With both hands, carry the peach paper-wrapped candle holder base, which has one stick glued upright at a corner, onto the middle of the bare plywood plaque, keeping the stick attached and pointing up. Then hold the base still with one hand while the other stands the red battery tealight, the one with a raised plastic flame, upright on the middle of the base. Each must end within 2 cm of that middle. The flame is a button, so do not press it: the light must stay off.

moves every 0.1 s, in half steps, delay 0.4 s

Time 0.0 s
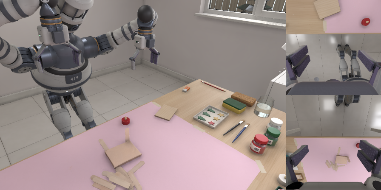C529 R428568417500600501574499567120e366536408 L504585470500600500426500433120e508545535

hold
R500508500e493492511 L500508500e493490503
R502524499502500500500e489490522 L500524498502500500500e480480508
R500542498e493514513 L500542498e470482507
R500552498e501546494 L500552500e480508506
R498556500e505564481 L500556500e501540506
R500550500e506560483 L500548500e512556503
R500544502e506556485 L500542500e514558501
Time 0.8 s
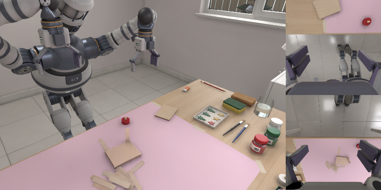C529 R429572416500600501574499567120e365535410 L504589469500600501426500433120e506543535

R500532502498500500500e506548491 L500530502e510552500
Re505534495 L500516502498500500500e508536502
hold
hold
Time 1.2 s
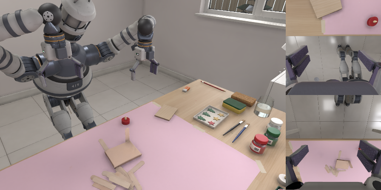C529 R429582416500600501574499567120e365545408 L504599469500600501426500433120e505549536

hold
hold
hold
R500502498500502500500 L500502500500502500500
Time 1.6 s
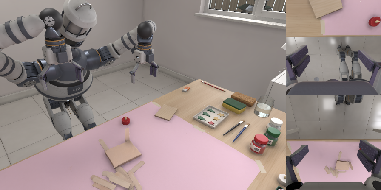C529 R429585417501600500574499567120e366552407 L504601470500600500426500433120e507556536

R503502497500506498500e502510492 L500502500498506501500e508514502
R511508490501516494500e501520486 L500506500493514504500e519528508
R519514482504526491500e500522484 L500510498488524507500e525540514
R527522472507538487500 L499514494483534510500e529550517
R535526463508546483500 L499516487479540511500e529558515
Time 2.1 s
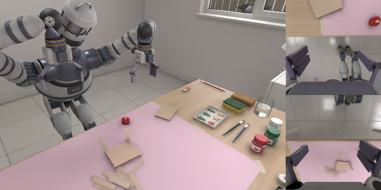C529 R429585417500600501575499567120e366552407 L504602470500600500426500433120e507556536

R543532457510550482500 L499518471477542511500e523550506
R548534454510550482500e503536478 L498518454475544511500e516538493
R548534452512550482500e506538477 L498518432471546508500
R548536454514550483500 L497518417470544507500
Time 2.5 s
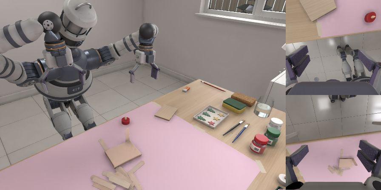C529 R432587413506600503584494554120e366555404 L504603469495600493417492445120e511563538

R548534454517552481500 L497518409468542505500
R548536452519550482500 L496516404466542504500
R548534452521550482500 L498516405465542500500
R546536451522548485488 L498516405463540500491
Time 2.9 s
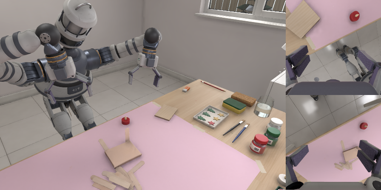C529 R440594405518598506596481521120e367561400 L503607461484597479405479475120e515571537

R548534452522550485500e511528488 L498516403462538497500
R548534452524548485500e515532487 L496516403462538497500
R548534452526548486500 L496514404460536495500
R548532452526546486500 L496510404458536494500
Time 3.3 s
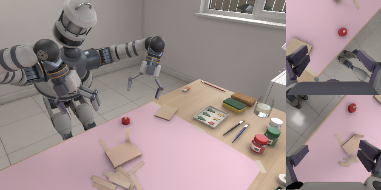C529 R450601395531595510594471485120e368565398 L503610443473590466404475508120e515575528

R546530453528546486500 L498508405459532492500
R543526459528544486500 L499504407459530490500
R537522464530544487500 L498502413459528490500
R532518470527538488500 L499500426461526491500
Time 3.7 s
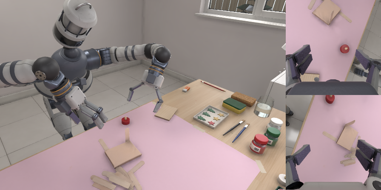C529 R459607386543589513581469451108e371571396 L502613424464581454410482539111e515582516

R523512479525532489500 L499500444467520492500
R516508485518522492500 L498500458475514492500
R510504492512514495500 L500498475485506494500
R505502495 L499498485490502498500
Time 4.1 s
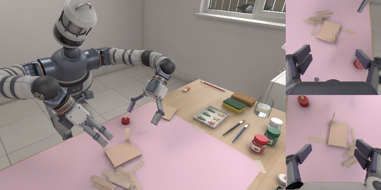C529 R467613378554583516560475424108e375576395 L502614407456569443421500561111e510588504

L501498496496500499500
hold
hold
hold
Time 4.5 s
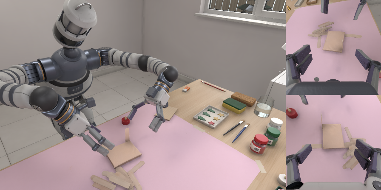C529 R471615374561578517545484412108e376578394 L502614398452561437429515569111e507592497

R506512501 L491514488
R514528501e509518498 L478530472
R524550504e515528497 L461552456
R532560505500502500500e523530497 L457564447
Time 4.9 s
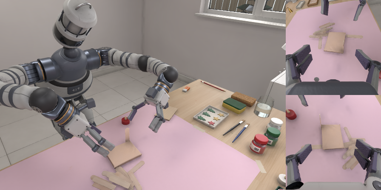C529 R471615374561577517544485412108e376579394 L502614398452560436429516569111e507592497

R533560508 L457564449
R529550509 L465556455
R518534504 L478536470
R510518502 L490520483
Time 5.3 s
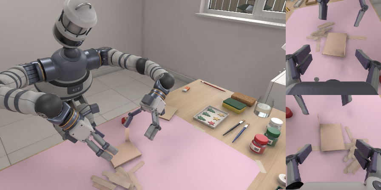C529 R474621374561577517544485412108e378581394 L497621392451560436429516569111e504594493

L497506493
R502502500
hold
R500500500500500500468 L500500500500500500470
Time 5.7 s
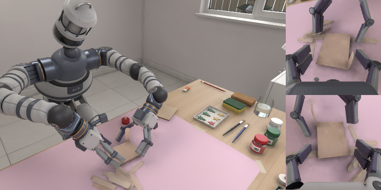C529 R479630376561577517544485411108e382586394 L491630384451560436429516569111e497599485

hold
hold
hold
hold
hold
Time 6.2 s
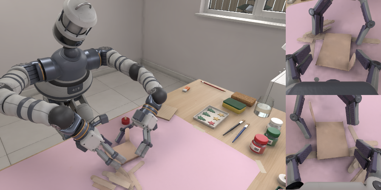C529 R480631376561577517544484411108e383586394 L490631384452560436429516569111e496599484

R501502502 L500502498
R501494502 L500494498
R501482502 L500482498
R500462502 L498462500
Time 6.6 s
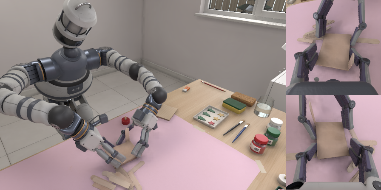C529 R479630375562577516543484411084e382586394 L490630384452560436429516569085e496599484

R499450504 L498450500
R500456502 L500456498
R501472502 L500472498
hold
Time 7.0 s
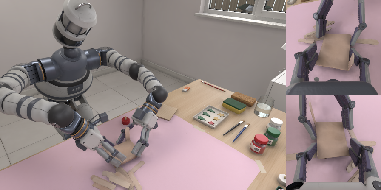C529 R480628375561577516544484411084e383585394 L491628384451560436429516569084e496598484

R501494502 L500496498
hold
hold
hold
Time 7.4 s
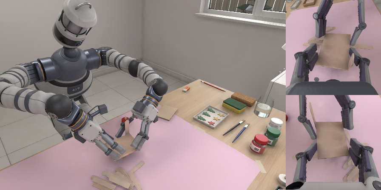C529 R479621376561577516544484411084e383581395 L490621384451560436430516569084e495594484

R505500505 L503500503
R509500514 L510500511
R523500534500498500500 L524500530e537514542
R538500556500496500500 L537500554498496500500
R557500581502494500500 L555500579500494502500
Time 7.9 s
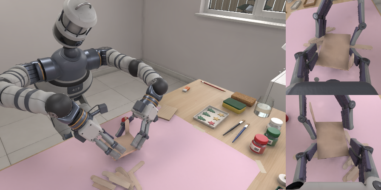C529 R479621376561578516544484411084e383581395 L490621384451560436430516569084e495593484

R567498598502492499500e547494517 L566498596500492502500
R573500608502492500500e558496524 L572500605500492502500
R573500608502492500500 L572502605500492502500
R575502610502492499500 L573502608501492502500e538514599
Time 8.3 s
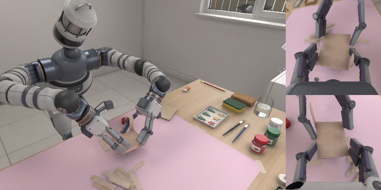C529 R485621383561578517545484412084e385580396 L495621391453560435429517568084e502595491

R575500610502492499500 L573500608502492500500
R575500610500492498500 L574500606502492500500
R575500608500492498500e575502555 L574500606500492500500
R573500608500492498500e574508561 L572500603500492500500
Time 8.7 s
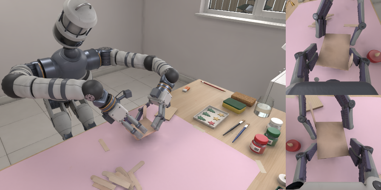C529 R499621403559578520549485414084e396578400 L509621412455559433425517564084e515597512

R572502605502492499500 L570500603500492502500
R562506593500492498500 L563506591501492502500
R551512578500494498500 L552512574
R536524558 L539524552502494500500
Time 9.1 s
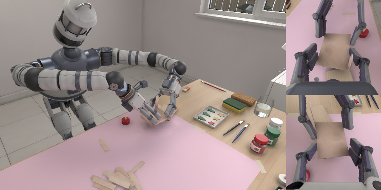C529 R513620423559578523553485417084e410577410 L523621433459560431423517561084e519598531

R524534538 L525532533500496500500
R512534519500498500500 L513532515
R504530509 L507528504
R501520504 L502518499
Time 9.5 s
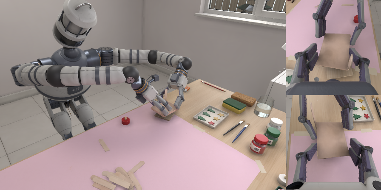C529 R525622440558578525556485419084e423579423 L534622450461560430421516559084e519598544

L502510499
R501506504
hold
hold
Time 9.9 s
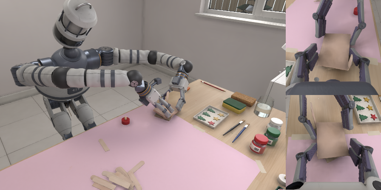C529 R527628443558577526557485419084e426582427 L536628453461559430420517558084e519600548

R501502504502500500519 L502504499
R499498504
R497486503 L502502499
R492472500
R465454483502504500500e462470460
R433448470506506499500e432452431
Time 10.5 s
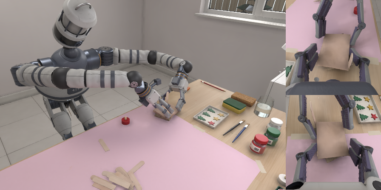C529 R527628443558577526557484419084e426583427 L536628453462559429421518558084e519601548

R399450458510510500500e398448408 L500502498
R378464453514512501460
R364480447514514503460
R365492446514512503460 L500502500
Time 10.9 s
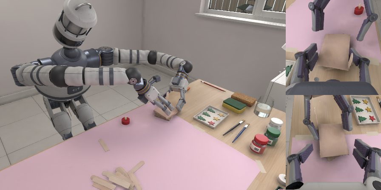C529 R524623443558577526556485419103e424580424 L536628453462559429420517557084e519600548

R376500452514512503500e376496444
R395504459513510505475
R428502473511508505500
R459504484507504504500
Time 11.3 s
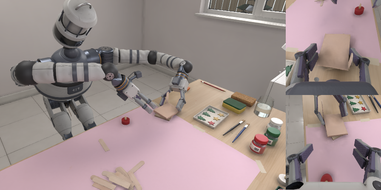C529 R503615434561574526549491413102e401569407 L537628453462559429420517557084e519600548

R485502494
R495502497501500502500
hold
hold
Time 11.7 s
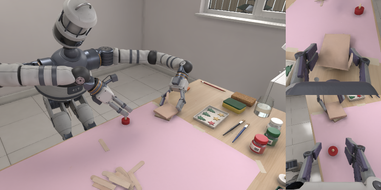C529 R482615426563573527542498409063e380569398 L537628453462559429420517557084e519601548

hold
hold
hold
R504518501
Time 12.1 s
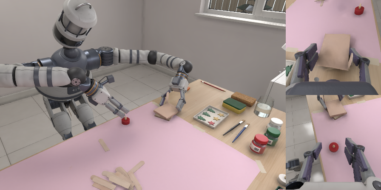C529 R480615425562573528541500409062e378569398 L537628453462559429420517557084e519600548

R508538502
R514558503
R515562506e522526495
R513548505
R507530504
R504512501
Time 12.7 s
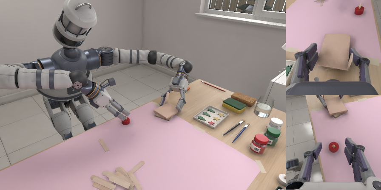C529 R481620426562573528541500409062e379570397 L537628453462559429420517557084e519600548

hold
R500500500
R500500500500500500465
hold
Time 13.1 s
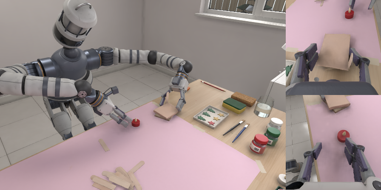C529 R483628426562573528541500409062e382574397 L537628453462559429420517557084e519600548

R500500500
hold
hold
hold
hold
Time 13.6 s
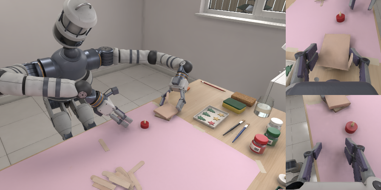C529 R483629426562573528541500409062e382574397 L537628453462559429420517557084e519600548

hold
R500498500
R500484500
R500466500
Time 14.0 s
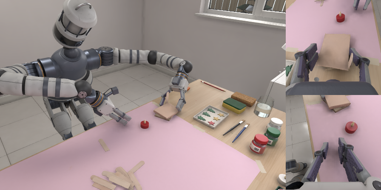C529 R483629426562573528541500409027e382574397 L537628453462559429420517557084e519600548

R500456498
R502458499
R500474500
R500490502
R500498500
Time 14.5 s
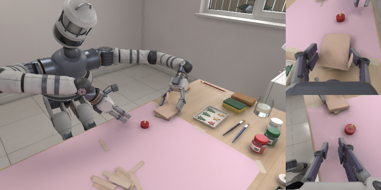C529 R483624427562573528541500409027e382573397 L537628453462559429420517557084e519600548

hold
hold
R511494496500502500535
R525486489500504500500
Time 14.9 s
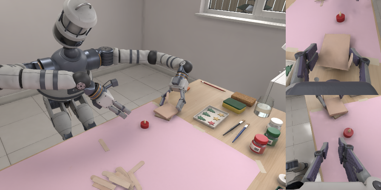C529 R483620426562573528541500409027e381570398 L537628453462559429420517557084e519600548

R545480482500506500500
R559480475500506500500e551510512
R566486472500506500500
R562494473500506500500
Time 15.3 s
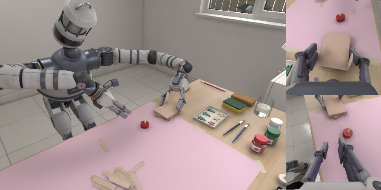C529 R484619426562573528541500409027e382570398 L537628453462559429420517557084e519600548

R546498480499506498500
R528498486499506498500
R512500493
hold
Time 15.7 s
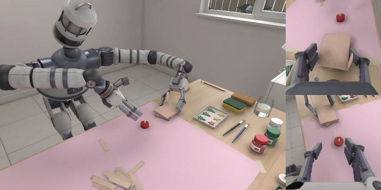C529 R495616421563573526537501407062e391571400 L537628453462559429420517557084e519600548

hold
hold
R507518504
R513538505
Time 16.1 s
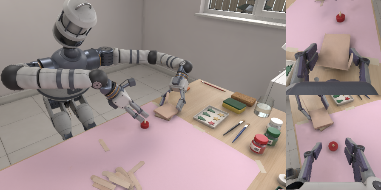C529 R500616419564573524535500406062e396572403 L537628453462559429420517557084e519600548

R519560508
R519562507
R515548506e516528500
R508528502
R504512501
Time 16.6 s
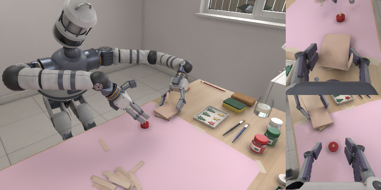C529 R502619420564573524535500406062e398573403 L537628453462559429420517557084e519600548

hold
hold
R500500500500500500469
hold
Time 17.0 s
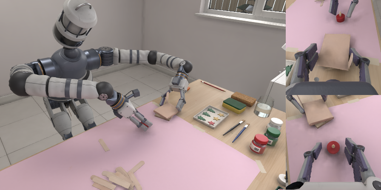C529 R504628420564573524535500406062e401578403 L537628453462559429420517557084e519601548

hold
hold
hold
hold
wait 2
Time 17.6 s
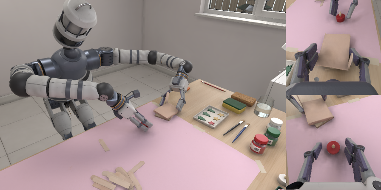C529 R505629421564573524535500406061e401578403 L537628453462559429420517557084e519601548

R500498500500500500495
R500484500
R500468500
R500456500
R500460500
R500472500
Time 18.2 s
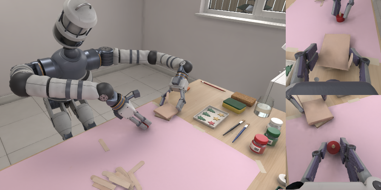C529 R505629421564573524535500406035e401578403 L537628453462559429420517557084e519601548

hold
hold
hold
R508496508
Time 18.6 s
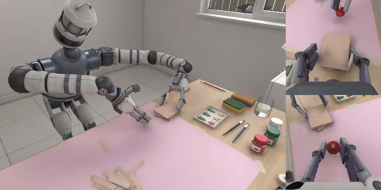C529 R505622421564573524535500406035e400575404 L537628453462559429420517557084e519601548

R518492519500502500500
R540486540500504500500
R558484557e557492544
R574488571500504500500e571500558
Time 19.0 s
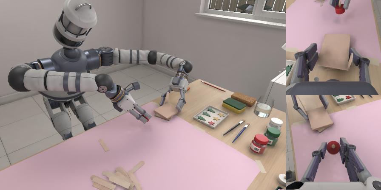C529 R505620421564573524535500406035e400574404 L537628453462559429420517557084e519601548

R579496576500506500500e574504569
R575506575499506498500e573506573
R568512569499506498500e565514571
R555520554e550522557
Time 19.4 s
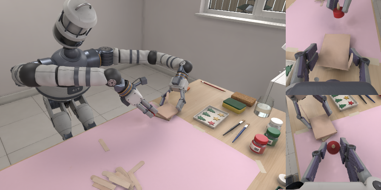C529 R513617429564573523533500406035e407573410 L537628453462559429420517557084e519601548

R538528538
R520528519
R509524506500502498500
R504514501
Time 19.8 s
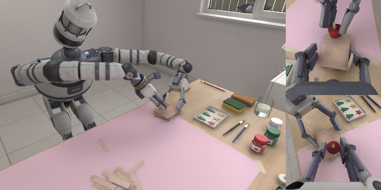C529 R527618443564574521530500405035e421574423 L537628453462559429420517557084e519601548

R500508500
hold
hold
hold
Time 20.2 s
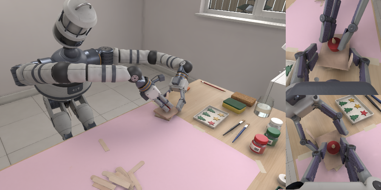C529 R531624447565573520529500404035e426578429 L537628453462559429420517557084e519600548

R500502498500500502511
hold
hold
hold
hold
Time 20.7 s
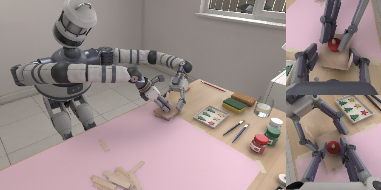C529 R531624447566573520529500404035e426578428 L537628453462559429420517557084e519600548

hold
R498496500 L500500500502500500527
R490490498
R475472492e476464482
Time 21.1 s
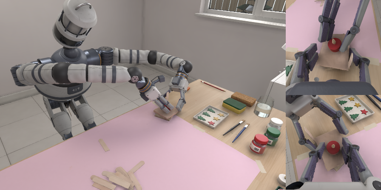C529 R531624447565573520529500404046e426579429 L537628453462559429420517557084e519600548

R457454484e459440474 L500498500
R442436476e443426470
R434428468e436430466
R438432465 L501494502
R448444467 L505488512
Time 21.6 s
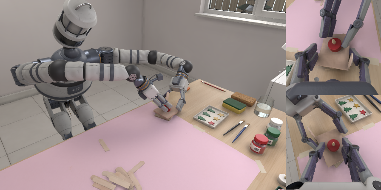C529 R528621446565573520529500404046e424576427 L537628453462560429420517557084e519600548

R461460472 L516472528
R471468475 L529446550e495488521
R480478481 L536422566
R488486489 L539408571
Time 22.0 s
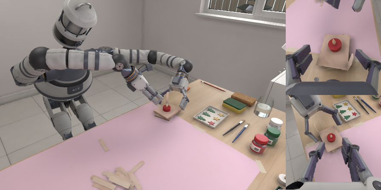C529 R516607440566573519529500404046e413562421 L537627453462560430420516557111e519600548

R495494497 L531414559
L522440538
L512468519
hold
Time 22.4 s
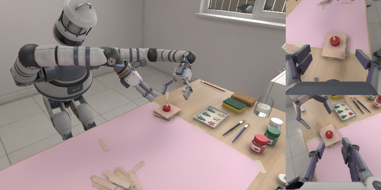C529 R511602435565573520529500404046e406559417 L542616463462560429420517557111e518598551

hold
hold
hold
hold
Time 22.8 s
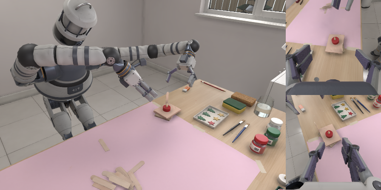C529 R510601435565573520529500404046e405558417 L546605471462560429420516557111e518592551

hold
hold
hold
hold
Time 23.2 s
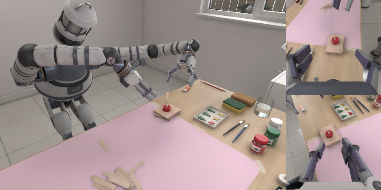C529 R510601435565573520529500404046e406558417 L546605470462560430420516557111e518592551

hold
hold
hold
hold
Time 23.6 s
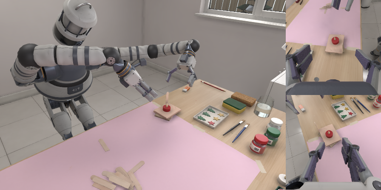C529 R510601435565573520529500404046e406558417 L546605470462560430420516557111e518592551

done
